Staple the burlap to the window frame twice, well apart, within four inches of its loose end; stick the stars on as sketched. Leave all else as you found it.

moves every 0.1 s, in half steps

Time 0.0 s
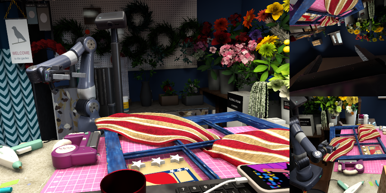C509 R425507465596508472528500596110e415465541

hold
B497503500
B489511500
B478521500
B469530500
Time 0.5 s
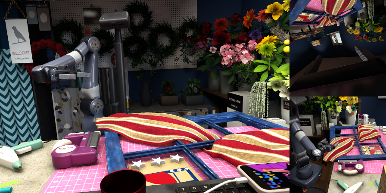C509 R432507469596507473528500596110e420465544

B463537501
B460540501
B459540500
B463537500
B469531500
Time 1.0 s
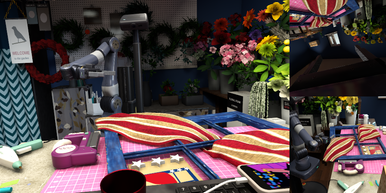C509 R459507484596508473528500596110e446465559

R496500498 B477523500
B487513500
hold
hold
hold
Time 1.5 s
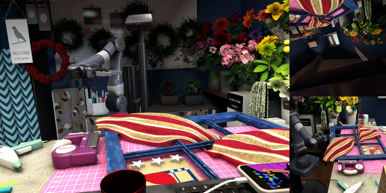C509 R465507487596508472528500596110e455465563

hold
hold
hold
hold
R496502495495498504500
R493506487493498510460
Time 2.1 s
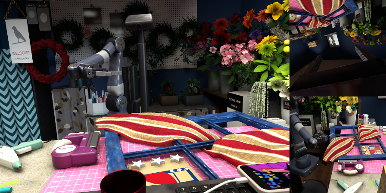C509 R464507486596509473527503596110e454465563

R488514476486496518500
R482520466480492526500
R476526456473488535500
R470532446466486543500
R468534440463484546500
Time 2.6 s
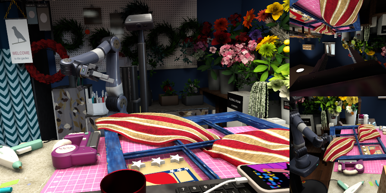C509 R458514474592533478511533594070e448464555

R466536439462480548500
R465536441462476548500
R463536440462474548500
R465538441463472546500
R467538442463470546500
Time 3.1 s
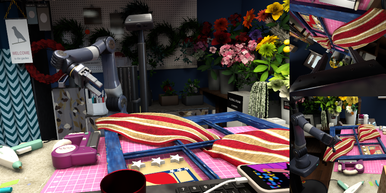C509 R449525458575564482467559574070e442466543

R466536444463466544500
R464536443463464544500
R464538443466462543500
R466538444468460544500
R466538444468460544500
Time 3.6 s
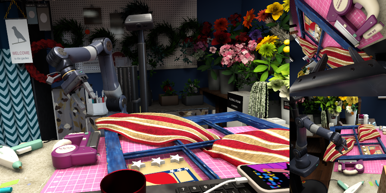C509 R439536442550584481422554533070e440469532

R466536444469458542500
R465536446472456542500
R467536447473458542500
R467536447474458541500
R470534450477458540500
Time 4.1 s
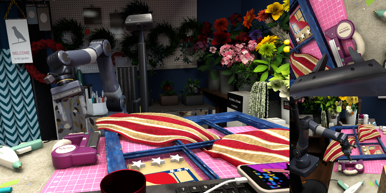C509 R430546426524593474403521485070e439472522

R474528459482464534500
R481520467486472527500
R486512479488482519500
R490506488492488511500
hold
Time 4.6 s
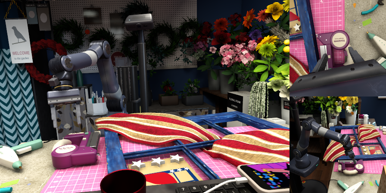C509 R426550419512594468407500464070e440474518

hold
R499500502
hold
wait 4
R500498504
hold
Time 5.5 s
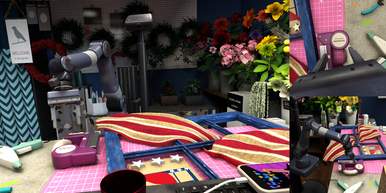C509 R426550420512594468407500464070e440474518

hold
R499498502
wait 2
R502508501
R504520500
R510536498
R514546498
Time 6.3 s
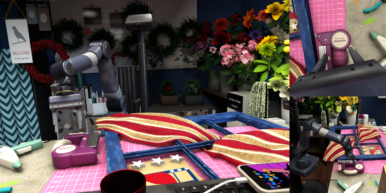C509 R427556419512594468407500464070e440475517

R513548498
R507538499500498500500
R504528502
R502520501
R499512502
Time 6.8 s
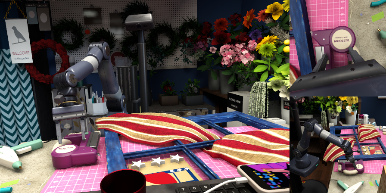C509 R429565419513594469407500463070e440476514

R499506502
hold
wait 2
R499500502
R499502502
hold
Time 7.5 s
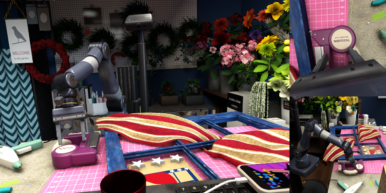C509 R429566419513594468407500463070e439477513

hold
R499502502
R499504502
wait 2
R499502502
R501500503
R500498504
R498496508
R497494514
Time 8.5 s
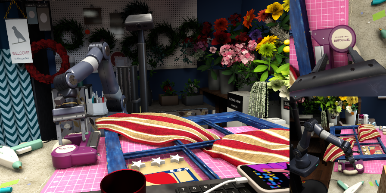C509 R429566419513594469407500463070e440476514

R497496519
R496498521
R497498523
R496498521
R496496516500500500500
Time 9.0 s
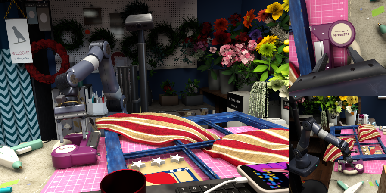C509 R428566424513594468407500464070e440474517

R498488508
R494482503
R478482500
R461490502
R445500505
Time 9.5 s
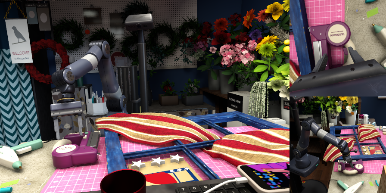C509 R423562424513594468407500464070e438474518

R439506509
R452506506
R468504506
R485502503
hold
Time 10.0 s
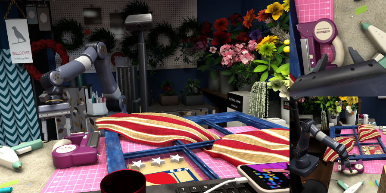C509 R412564426513594468407500463070e434475517

R499498502
hold
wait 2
R503512499
R504526493
R506542489
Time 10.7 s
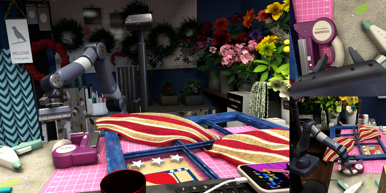C509 R413568424513594468407500463070e434476516

R506548488
R506546489
R503534490
R503524495
R502512496
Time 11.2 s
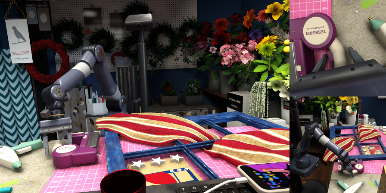C509 R414578422513594468407500463070e432480510

hold
R500500500
R499500502500500500460
R499498502500500500460
R499498502500500500460
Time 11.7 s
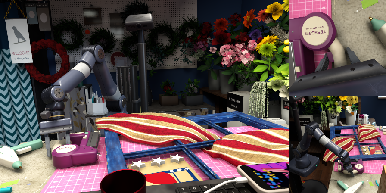C509 R414579421513594468407500463052e432480509

R501498503500500500460
R499498502499500502460
R502498501500500500490
R502498501500500500490
R502498501500500500490
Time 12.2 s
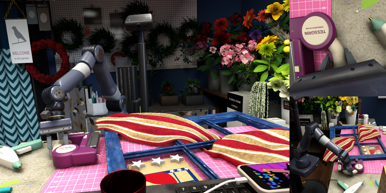C509 R414579421513594468407500463043e432480509

R502498501500500500490
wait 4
R500494500498500504500
R497490501498500508500
R496482500496500516500
R492474498495500522500
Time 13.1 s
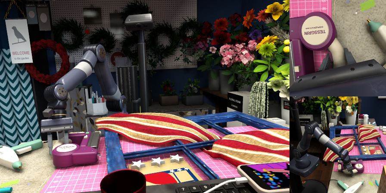C509 R414577421506594468407493463043e434479510

R489468499494502529500
R491462500493502530500
R495458502493500530500
R498458504495500531500
R503452506495500531500
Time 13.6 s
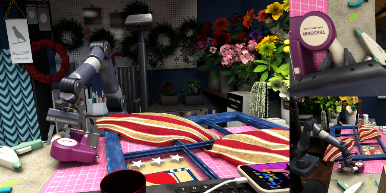C509 R413568421477590462414464465043e441475516

R508450506495500531500
R511450506496498534500
R514452507496498534500
R518452509496498538500
R522450509495498540500
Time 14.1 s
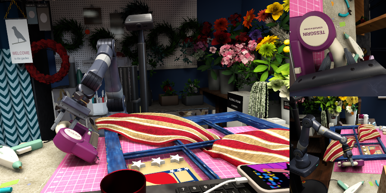C509 R417556422448574457432434468042e448472522

R528450508494498542500
R533448510494500542500
R537440510495500540500
R540430510495500540500
R544416512493500539500
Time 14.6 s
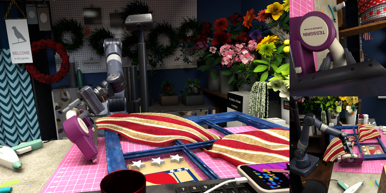C509 R427541423424544453465411473042e456471523

R546410515494498537500
R545412526498498535500
R540420539499496531500
R535434559505492525500
R528448576509490518500
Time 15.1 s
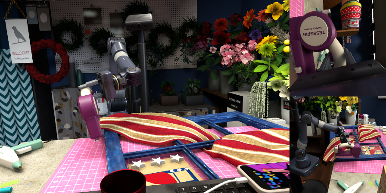C509 R439521433417521449494404472042e460469531

R524458592512488515500
R522466597515486515500
R520468601515486515500
R520468601513486514500
R518474595514488512500
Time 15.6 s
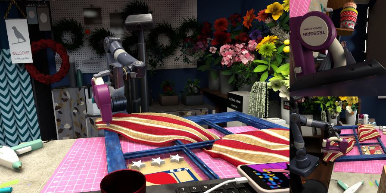C509 R445513460422518440510409460042e451464556

R514484591514490512500
R506500584512492511500
R498512578510496507500
R493520566509498505500
R492524554507500504500
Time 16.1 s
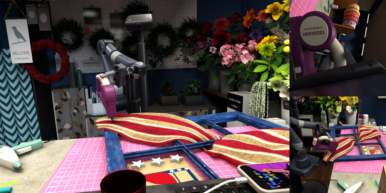C509 R446515481424518438518414453042e438466570

R492520537
R495512522504500502500
R497504510504500502500
hold
hold
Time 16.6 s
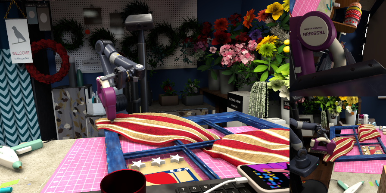C509 R446518485423518438518414452042e435467571

hold
R501496503503500504500
hold
R499498502503502504500
R498502504502504505500
R497508505500504504500
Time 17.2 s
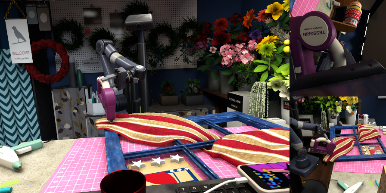C509 R446519485422517440519415452042e437466570

R496516507499506506500
R499518506
R500514504503502504500
R498508504
R496506503
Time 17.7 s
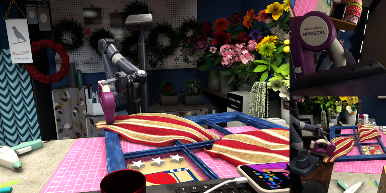C509 R445523486420514442520414453042e441465566

hold
R498500499
hold
hold
R500500500504500502507
hold
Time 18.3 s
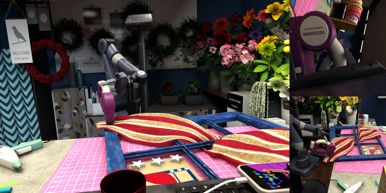C509 R445524486420514442520414453045e441465566

hold
R498498499502500501507
hold
R498498499501500503507
hold
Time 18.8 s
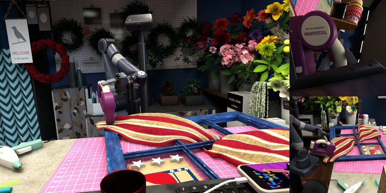C509 R445524486420514442520415452047e441465566

R500498500502500501507
hold
hold
R499496497500500500490
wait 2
R501498498500500500490
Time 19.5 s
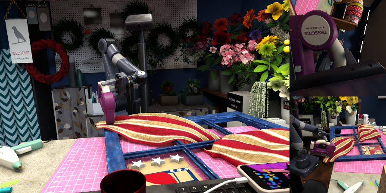C509 R445524486420514442520415452044e441465566

R501498498500500500490
R501498498500500500490
R499498497500498500490
R499498497500498500490
hold
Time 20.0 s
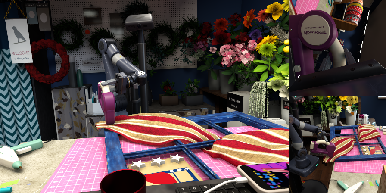C509 R445524486420514442520415451042e441465566

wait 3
R501494498
R499488497
R501478494
R503468486
R506472471501500503500
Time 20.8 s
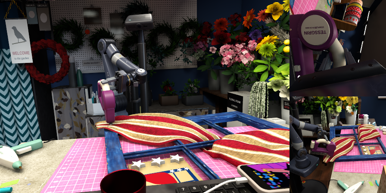C509 R446521485420515442520415451042e440466567

R506482458504502505500
R510492451507502504500
R510496451505500503500
R508504463505500503500
R504510479
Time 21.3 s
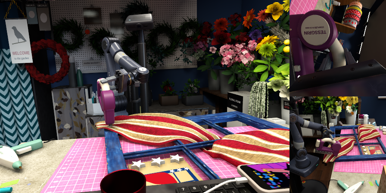C509 R448520472419515443521417448042e449464559

R501512494
R500510500
R499506502
R499502502503500504500
hold
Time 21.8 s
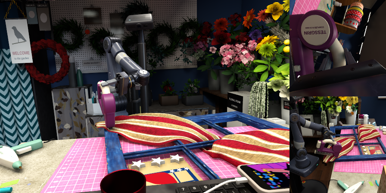C509 R448523471419515443521417448042e451464557

hold
hold
R498502499504500502507
R498504499
R498502499502500501507
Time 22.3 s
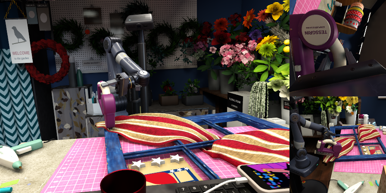C509 R448524472419515443521417448047e451464556

R497500501502500501500
R500498500502500501507
hold
R499498497502500501507
R498498499
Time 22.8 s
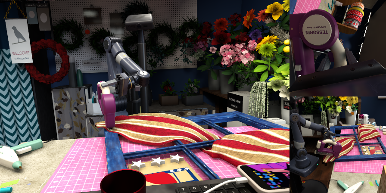C509 R448524472419515444521418447048e451464556

hold
R500496500500500500490
hold
R499498497500498500490
R499498497500498500490
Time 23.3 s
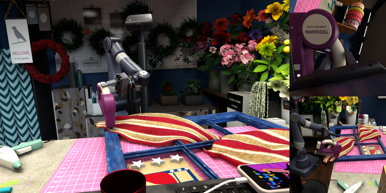C509 R448524472419515443522418447044e451464556

R499498497500500500490
R501498498500500500490
hold
hold
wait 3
R499494497
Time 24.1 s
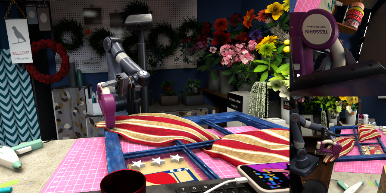C509 R448524472419515444522418447043e451464556

R499490497
R499478497
R499468493
R498466478
R493474462499500502500
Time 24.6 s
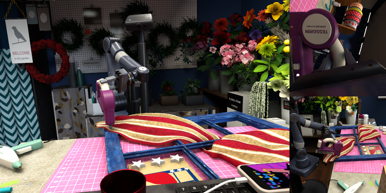C509 R448519468419515443521417448042e450464558

R489488440496504500500
R484500422495506497500
R480506408490510493500
R475506406486514488500
R470506406483518484500
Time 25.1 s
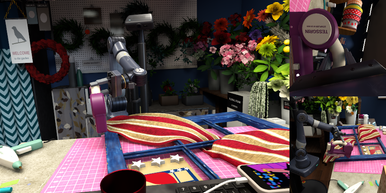C509 R442521444415516450510411455042e459466541

R468506406483518484500
R467514417485516481500
R464526427488514476500
R461544450492510471500
R455562470498506465500
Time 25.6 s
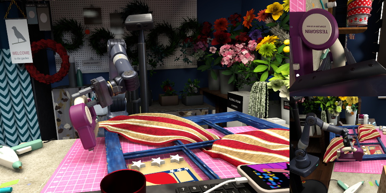C509 R432532425414531459484408465043e461473521

R454570485504502462500
R455572492506500458500
R459566497505500455500
R462554498505500455500
R468548497509500457500
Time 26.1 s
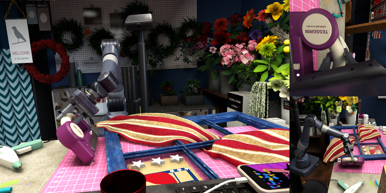C509 R419550422433563462449423462044e454473519

R471552496512498456500
R473550500511498458500
R478546502507500461500
R484546501504500462500
R490546502504500462500
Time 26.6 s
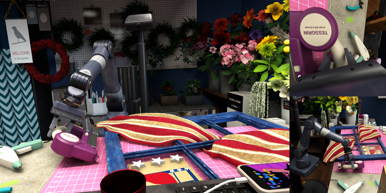C509 R413563421465588469424453455044e445474516

R495548502505502460500
R499544502505502460500
R504538502504502462500
R505534503502502465500
R505526503500500470500
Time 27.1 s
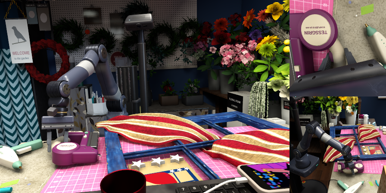C509 R413575421500597475412488454043e436480509

R505520503501500476500
R505514503501500485500
R504506502499502493500
R504502502499502497500
hold
hold
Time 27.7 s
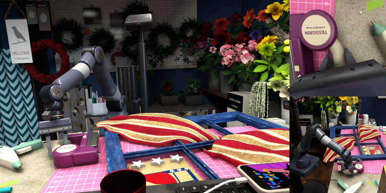C509 R414578421510597476411498454044e432482507

R499494502502500501500
hold
hold
hold
R501498503498500499527
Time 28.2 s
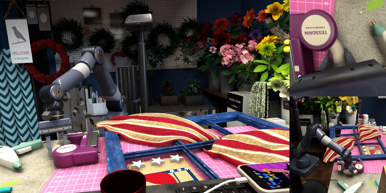C509 R414578421510597477411498454043e432482507

R501502503
R499504502496502498500
R501506503
hold
hold
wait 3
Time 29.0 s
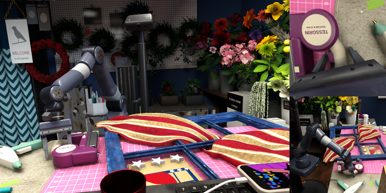C509 R414579421511596475411498455070e432482507

R500492504
R499482506
R495470509
R494458512
R498450517503500499500
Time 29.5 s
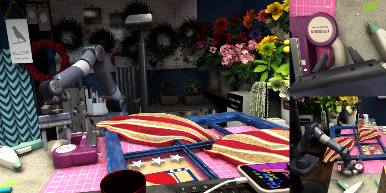C509 R413572423511596475411498455070e433480510

R501452519504500500500
R512462524509502505500
R528476533517504507500
R540484536522506509500
R541490537524506510500
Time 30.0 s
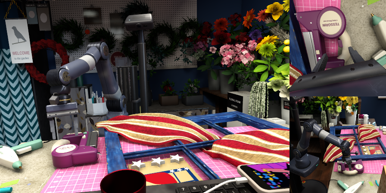C509 R420564431504599489409499458070e437476514

R534496534520504508500
R526502525515504506500
R513510514510502503500
R506516505
R501516503
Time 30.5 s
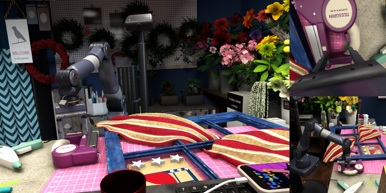C509 R425566435500600499409500459070e441476514

R499510502
hold
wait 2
R497500501
R499498497
R501496494
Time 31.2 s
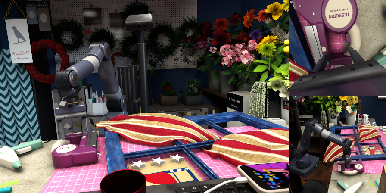C509 R425567434501600499409500459070e440477513

R501494489
R503496486
R504500484
R505500482
R504498484
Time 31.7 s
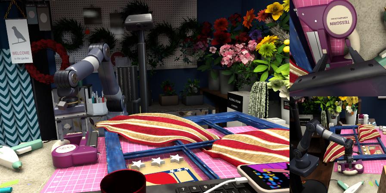C509 R425566430501600499409500459070e441478510

R503496486
R501490494
R505482498498502499474
R523478494496504498500
R543482486495504497500
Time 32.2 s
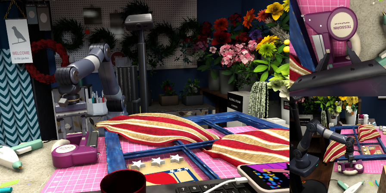C509 R429563428501600498408500461055e441479509

R568490474490506497500
R586496466488508496500
R593498460488508496500
R594500459487508495500
R594500459488506494500
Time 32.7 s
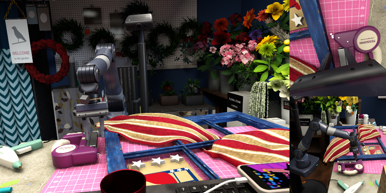C509 R453563417504599487406499467044e449479507

R593498460489506494500
R594498459488508496500
R593498460487508495500
R592498462487508495500
R587498464488508496500
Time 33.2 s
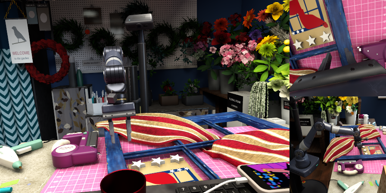C509 R479563406506597475403499474044e459484502

R565498471491504495500
R541498481493502496500
R520498492496502498500
hold
hold
hold
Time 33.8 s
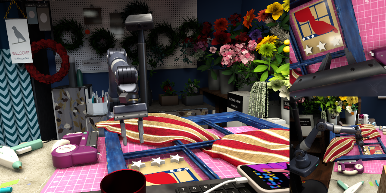C509 R487563402507596472403500476044e464487499

hold
hold
R496496503
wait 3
R502506496
R505516491
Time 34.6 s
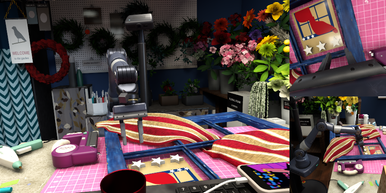C509 R487563401507596472403500476044e464487499

R506528485
R505536482
R505538487
R503534490
R501528494
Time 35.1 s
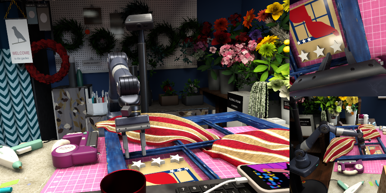C509 R489573397507596472403500476044e465493493

R500520496
R499512497
R498506499
R499502502
R499500502
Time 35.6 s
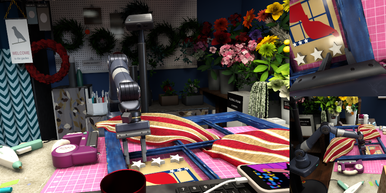C509 R489577396507596472403500476044e466494492

R499498502500498500494
hold
hold
R498498504500502500494
hold
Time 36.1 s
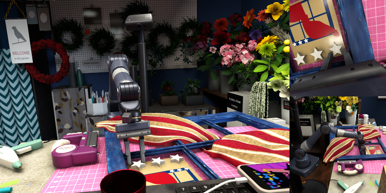C509 R489577396507596472403500476032e466495492

R499498502500500500494
hold
R499498502498500499494
hold
R498498504500500500500
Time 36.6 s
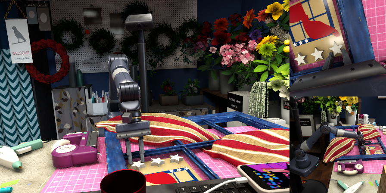C509 R489577396507596471403500476028e466494492

hold
hold
R498490504
R498480504
R498464504
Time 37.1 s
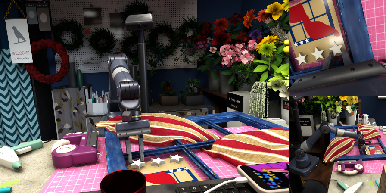C509 R489575396507596472403500476028e466494492

R501452507
R510440516500498500500
R522436527500496500500
R536432539500494500500
R547430549500492500500
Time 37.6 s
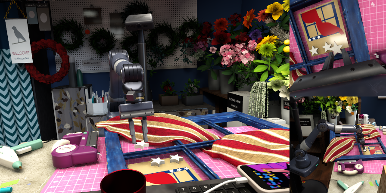C509 R494559401508596472404500473028e467488499

R556440556500490500500
R564452563500486500500
R576470571501480498500
R580484576501476498500
R584494580500472500500
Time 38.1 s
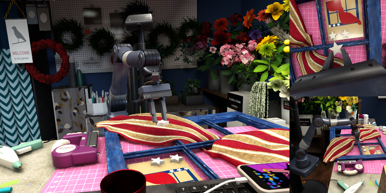C509 R513549419512596473409500459028e471480511

R584496582500472500500
R584498582501472498500
R586498581501472498500
R586498581500472500500
R585500583500472500500
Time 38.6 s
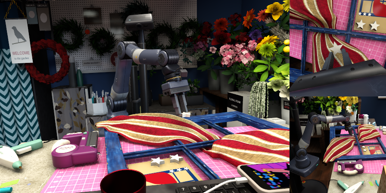C509 R537548441518596477423500436028e477476521

R585498583501472498500
R584498580501472498500
R584498580500472500500
R585500583500472500500
R585500583501472498500
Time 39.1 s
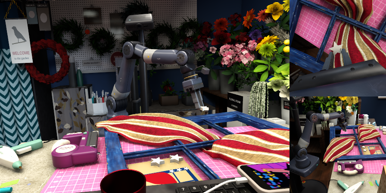C509 R561549463523596483443499418028e484476528

R585498583501472498500
R583498579500472500500
R586498581500472500500
R585498583501472498500
R584498582501472498500
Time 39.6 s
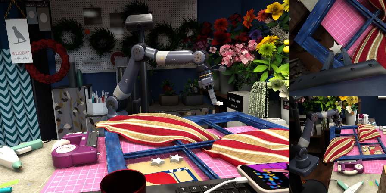C509 R586548485527596490467500406028e495481532

R583498579500472500500
R579502577500474500500
R573510572501480498500
R564516563501484498500
R558524557501490498500
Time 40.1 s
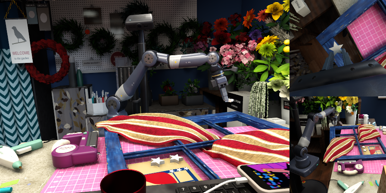C509 R607551505529596496488500401028e510490536

R553528550500494500500
R545528544500496500500
R538526536
R526518527501498498500
R516512517
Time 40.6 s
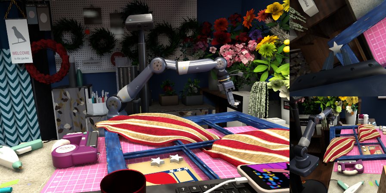C509 R619558517529596497491500400028e520499539

R507504508
hold
hold
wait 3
R496498498
R497498496
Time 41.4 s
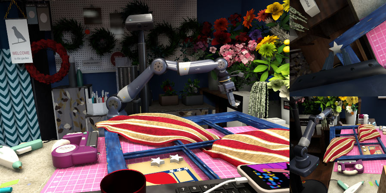C509 R620559518529596498492500400028e520500540

hold
hold
hold
R500506500
R502516501
R504528500
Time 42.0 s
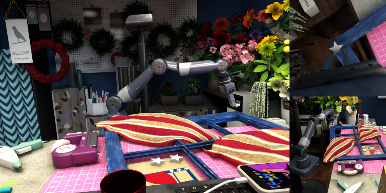C509 R621561517529596498492500400028e521501539

R507534499
R505530498
R503522499500502500500
R500518500
R500516500
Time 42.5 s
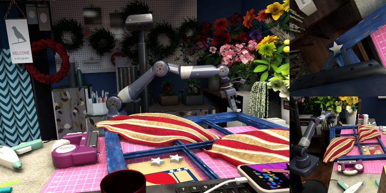C509 R622568517529596498491500400028e523504539

R498510499
R498506499
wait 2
R498502499500500500510
R498500499500500500509
hold
R498498499
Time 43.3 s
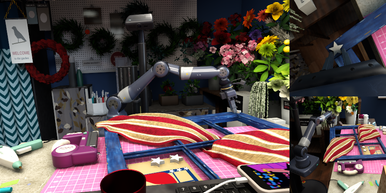C509 R623570517529596497491500400028e523504539

R498492499
R498482499
R500478496
R506480489499498497500
R515490481
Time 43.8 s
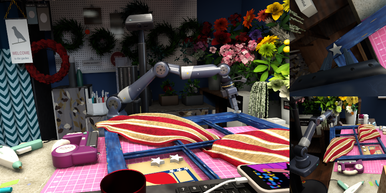C509 R624566515530595497492500400037e524505538

R522496475501498498500
R521504477501498498500
R515506481499498497500
R506508489
R499512497
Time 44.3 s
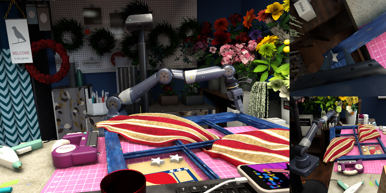C509 R628568511531595498493500400037e528514535

R498512499
R498510499
hold
hold
hold
R498504499
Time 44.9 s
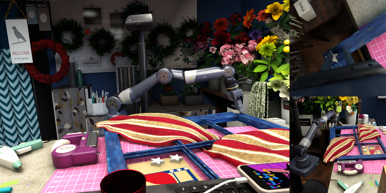C509 R628568511531595498493501400037e528514535

R498494499
R495478497
R488460494500502500507
R472448481500504500500
R457446466500506500500
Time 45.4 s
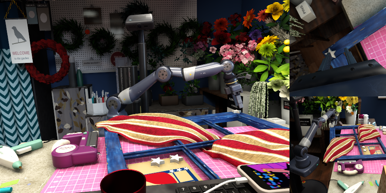C509 R625559507531595497491500400044e527511534

R441446453500510500500
R429456442500514500500
R418470432500520500500
R412484427500526500500
R408492425499530502500
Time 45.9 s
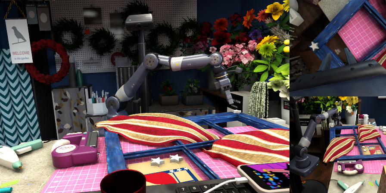C509 R604551490530595492473500404044e511493530

R406496421499532502500
R407500422500532500500
R406500421502532501500
R407498424501530503500
R407498424499530502500
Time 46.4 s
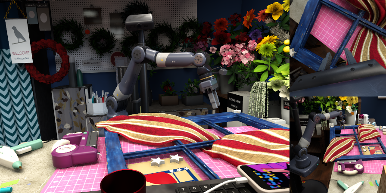C509 R578551468525595484446500416044e496483527

R405500423500532500500
R407498424500532500500
R407498424499532502500
R407500424499532502500
R407500424500532500500
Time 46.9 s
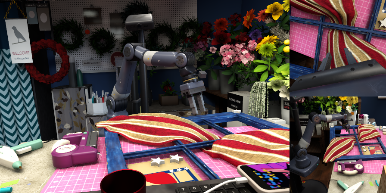C509 R553551447519595477423500437044e485479522

R407498424500532500500
R407498424499530502500
R405498423499530502500
R407500424500532500500
R409500428500530500500
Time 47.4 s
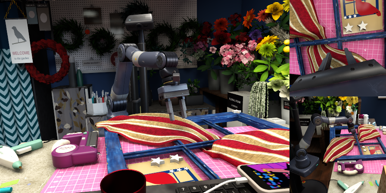C509 R527551426512596473407501462044e477480515

R415508433502524501500
R425516441499520502500
R433526447499514502500
R444532457500506500500
R451534461500504500500
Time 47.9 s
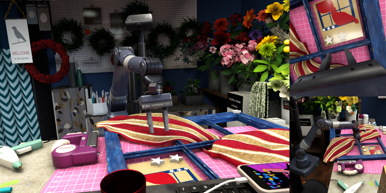C509 R508558411508596472403500475044e472484505

R457532466
R467524476497502501500
R480512487
R491504495500502500500
hold
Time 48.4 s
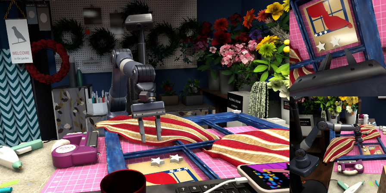C509 R502563405507596472403500477044e470487500

R499498502
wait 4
R500498504
R499498506
hold
hold
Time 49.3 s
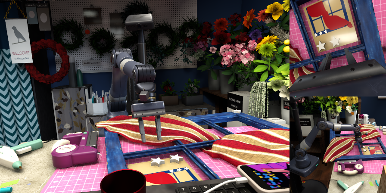C509 R502563406507596472403500477044e470487501

hold
R504506497
R507516490500498500500
R507528486
R507536483
R505538487
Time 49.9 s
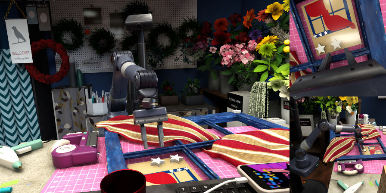C509 R504569403507596472403500476044e472491497

R503536490
R501526494
R500520496
R499512497
R498508499
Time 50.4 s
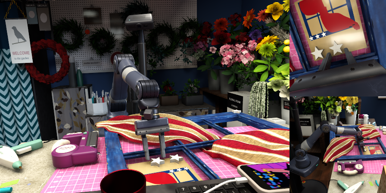C509 R505576400507596472403500476044e473495494

hold
hold
R499498502498500499494
hold
hold
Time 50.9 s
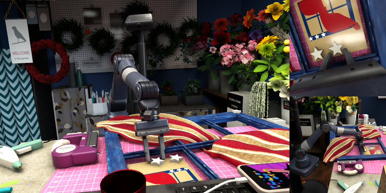C509 R505577400507596471403500476038e473495494

R499498502500500500494
hold
R499498502500500500494
hold
R498498504500500500494
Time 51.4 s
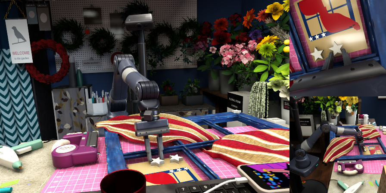C509 R505577400507596472403500476029e473495493

hold
hold
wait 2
R498490504
R498480504
R500464504
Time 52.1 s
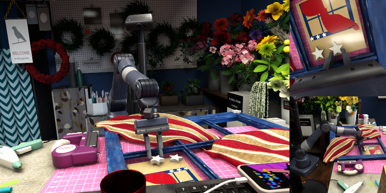C509 R505574401507596472403500476028e473494494

R501452507500498500500
R507438517
R516430526500496500500
R527424539500494500500
R535428550500490500500
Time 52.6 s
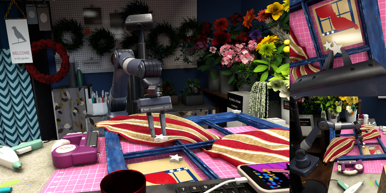C509 R510557407508596472404500472028e473488500

R547440561500484500500
R555454572500480500500
R563474583500472500500
R568490590500468500500
R574496593501466498500
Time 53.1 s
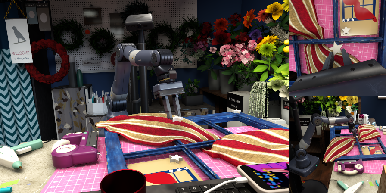C509 R527549428514596474414499450028e475479514

R574498593501464498500
R573498594500462500500
R573498597500462500500
R574498595501464498500
R573500594501464498500
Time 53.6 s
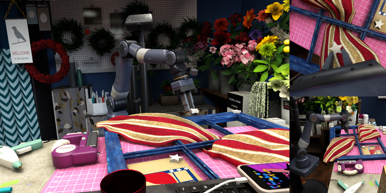C509 R548548454523596481436500423028e478475526

R571498593500464500500
R573498594500464500500
R571500593502464501500
R571498593503464499500
R571498593501466498500
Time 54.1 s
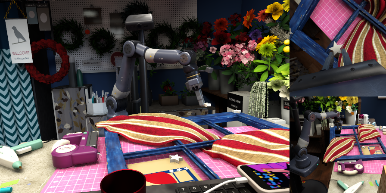C509 R568548480527596490466500406028e483474533

R571500593500466500500
R567504587500468500500
R561510582501472498500
R553520571501482498500
R545530560501488498500
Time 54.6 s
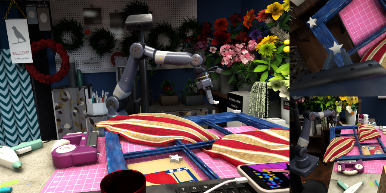C509 R586552502529596497490500401028e492477538

R538534552
R531532543500496500500
R521522529
R513514518
R504506509
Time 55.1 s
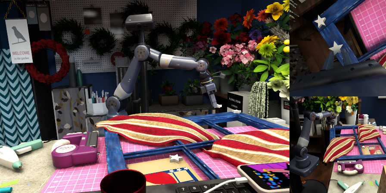C509 R593559510529596498492500400028e498480540

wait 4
R498498499
R497498496
hold
hold
hold
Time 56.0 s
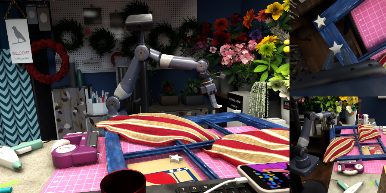C509 R593559510529596498492500400028e498480540

R502506501
R504516502
R506526501
R509532500501502498500
R506530501
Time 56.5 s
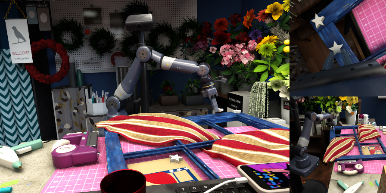C509 R595565510529596498492500400028e501482539

R504524502
R500518500
R500516500
R498510499
R498506499
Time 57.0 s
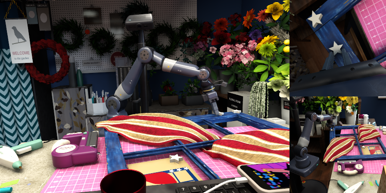C509 R595570510529596498492500400028e503483538

R498504499
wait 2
R498502499499502502510
R498500499499502502509
R498498499500500500500
hold
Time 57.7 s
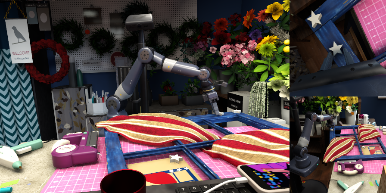C509 R595570510529596498491500400037e503484538

R497488501
R498482499
R503478495
R508482489
R516490482499498497500
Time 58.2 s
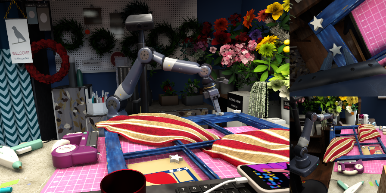C509 R597566508529596498491500400037e503484538

R521498477
R519502476499498497500
R515506481
R507508490
R501512498
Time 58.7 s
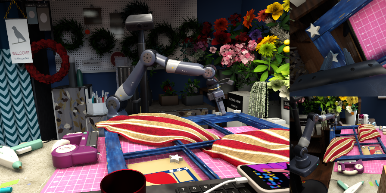C509 R601568504530595498493500400037e507488535

R498510499
R498508499
R498510499
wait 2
R497504501
R498494499
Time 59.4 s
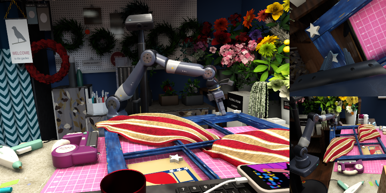C509 R601568504531595498493500400037e507488535

R495478497
R490460493500500500507
R479446480500504500500
R468442465500508500500
R454446449500514500500
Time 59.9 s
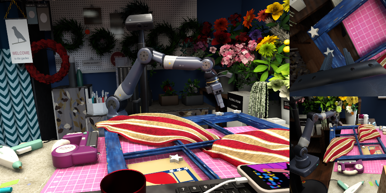C509 R596556498531595497488500401037e503485534

R445458437500520500500
R435472426500526500500
R433488420500532500500
R432496419500536500500
R428498417500536500500
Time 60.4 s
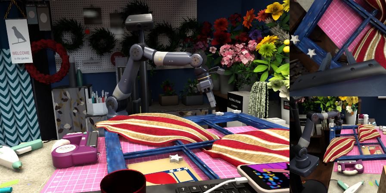C509 R579551477529595489461501408044e493480530

R428498417499536502500
R428498417499538502500
R429500420500536500500
R429500420500536500500
R429500420502536501500
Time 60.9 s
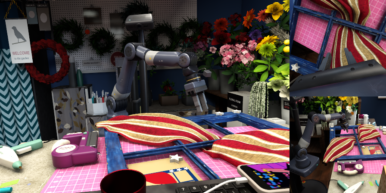C509 R559551454523595480432501427044e486478524

R429498420501536503500
R428498417499538502500
R429498420500538500500
R427500419500536500500
R427500419499536502500
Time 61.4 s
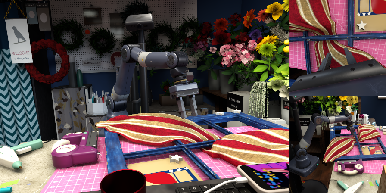C509 R540551431514596474411501455044e482481515

R432504426499532502500
R435510430500528500500
R445520437500520500500
R452532445500514500500
R459538454497508501500
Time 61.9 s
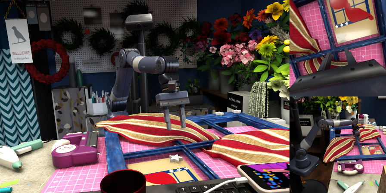C509 R524557414508596472403500475044e479487505

R466534462497504501500
R474526473500504500500
R483516484
R493506496
R497500501
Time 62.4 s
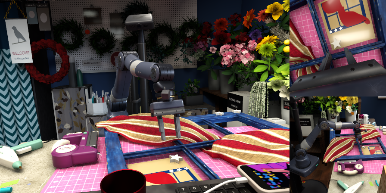C509 R519563408507596472403500477044e478491500

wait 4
R500498504
hold
hold
R498498504
hold
hold
R500506500
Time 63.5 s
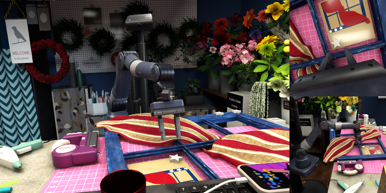C509 R520563408507596472403500477044e478490500

R500518496
R502532492500498500500
R502540488
R502538488
R503534490
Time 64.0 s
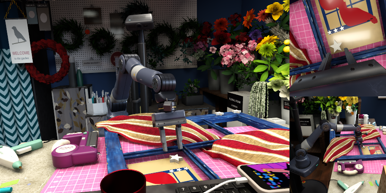C509 R520572405507596472403500476044e480495496

R501526494
R500520496
R499512497
R500506500
R499502502
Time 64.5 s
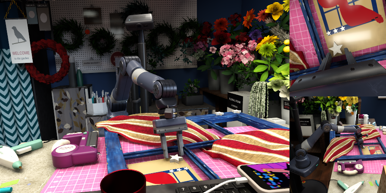C509 R521577404507596472403500476044e481497494

R499500502
hold
R499498502500498500494
hold
R497498501498500499494
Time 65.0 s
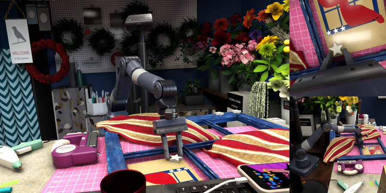C509 R521577404507596472403500475034e481497494

hold
R498496504500500500494
hold
R499498502500500500494
hold
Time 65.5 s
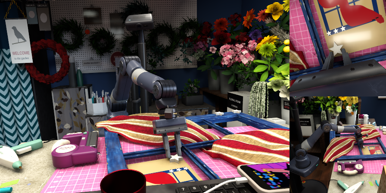C509 R521577404507596472403500475028e480497494

R499498502500500500494
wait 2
R498490504
R498480504
R497464505
R500450509
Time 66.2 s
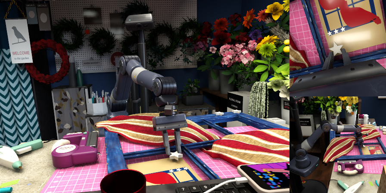C509 R521573404507596472403500475028e480496495

R504434518500498500500
R508426527500496500500
R514420541500492500500
R521424554500488500500
R527440564500480500500
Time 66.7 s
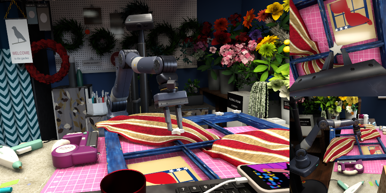C509 R524553413509596472405500470028e479487504

R532462573500474500500
R536482582500468500500
R538492587500464500500
R538498587500464500500
R538500587500464500500
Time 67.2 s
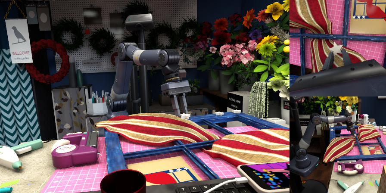C509 R535548435517596476418500442028e477478518

R538500587500462500500
R538498587503462499500
R538498587503462499500
R538498587500462500500
R538498587500464500500
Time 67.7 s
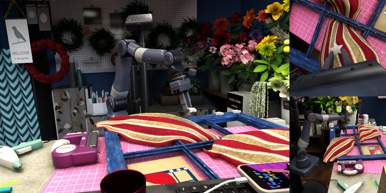C509 R546548459524596484444500417028e475473530

R538498587500464500500
R537498589501462498500
R535500588501464498500
R534502586500464500500
R535504584500466500500
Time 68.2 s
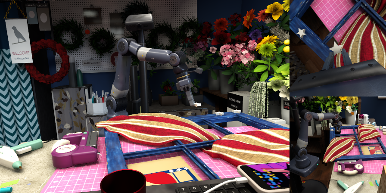C509 R556549483528596493476500403028e475470538

R532514577500474500500
R527526568500482500500
R524536558503488499500
R520538549503494499500
R514528534
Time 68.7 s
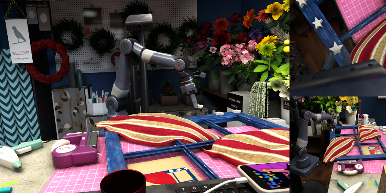C509 R564556500529596498492500400028e478470541

R507516522500498500500
R502506510
hold
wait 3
R498500499
R497500496
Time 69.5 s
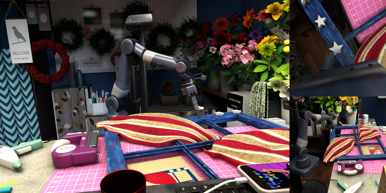C509 R566559503529596498493500400028e479470542

hold
hold
hold
R502506501
R504516502
R508526502500502500500
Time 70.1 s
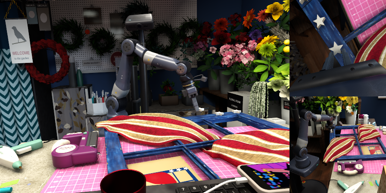C509 R566561503529596498493500400028e480471541

R511532501
R508530502
R502524501
R500516500
R500514500
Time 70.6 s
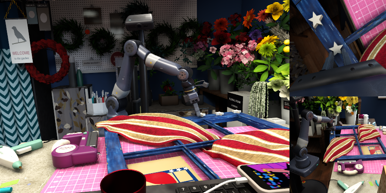C509 R568568503529596498492500400028e484473540

R500510500
R500506500
hold
R497502501
hold
R497502501500502500500
hold
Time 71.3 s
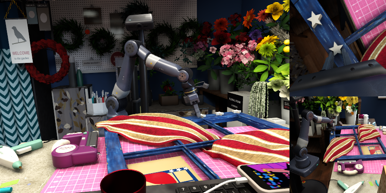C509 R568570503529596498492500400028e485473539

hold
R497500501500500500510
R497500501500500500509
hold
R497496501
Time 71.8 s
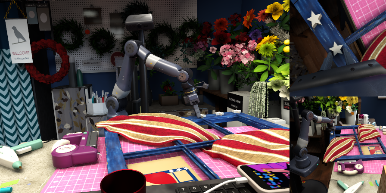C509 R568570503529596498492500400037e485473539

R497488501
R500482500
R503480495
R508480489
R515490481499498497500
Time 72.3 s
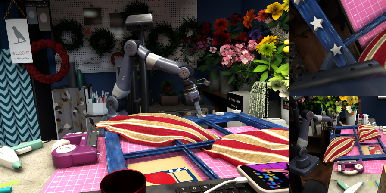C509 R570565501529596498492500400037e484473539

R520498474
R519504476
R516506483501498498500
R506508492
R499510497
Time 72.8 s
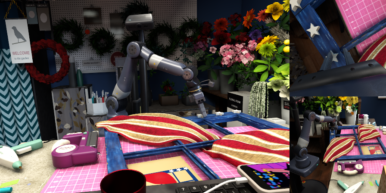C509 R574567497531595499493501400037e488476536

R498510499
R498510499
hold
hold
hold
R500504500
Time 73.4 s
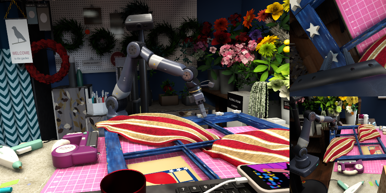C509 R574568497531595499494501400037e489476535

R497494501
R497476501
R493454501498500499540
R486434502498500499540
R478420502498500499540
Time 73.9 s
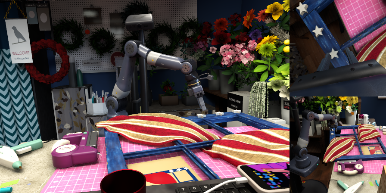C509 R572557497531595498493500400055e485474538

R471412503500500500540
R470410502
R470414502
R473424504
R480442503
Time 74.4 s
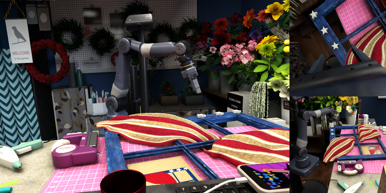C509 R565534497531595498493500400090e475469542

R486464502
R493484501
hold
R498498499
hold
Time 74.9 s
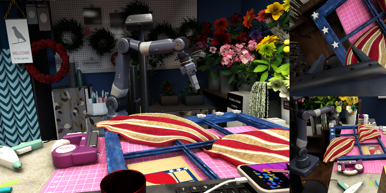C509 R564531497531595498493500400090e473469543

hold
hold
hold
hold
hold
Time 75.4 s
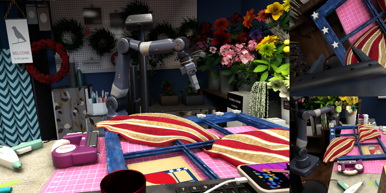C509 R564531497531595498493500400090e473469543

hold
hold
hold
hold
hold
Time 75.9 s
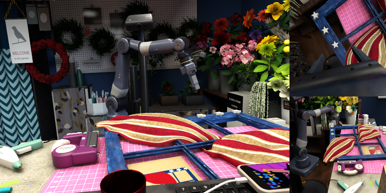C509 R564531497531595498493500400090e473469543

done
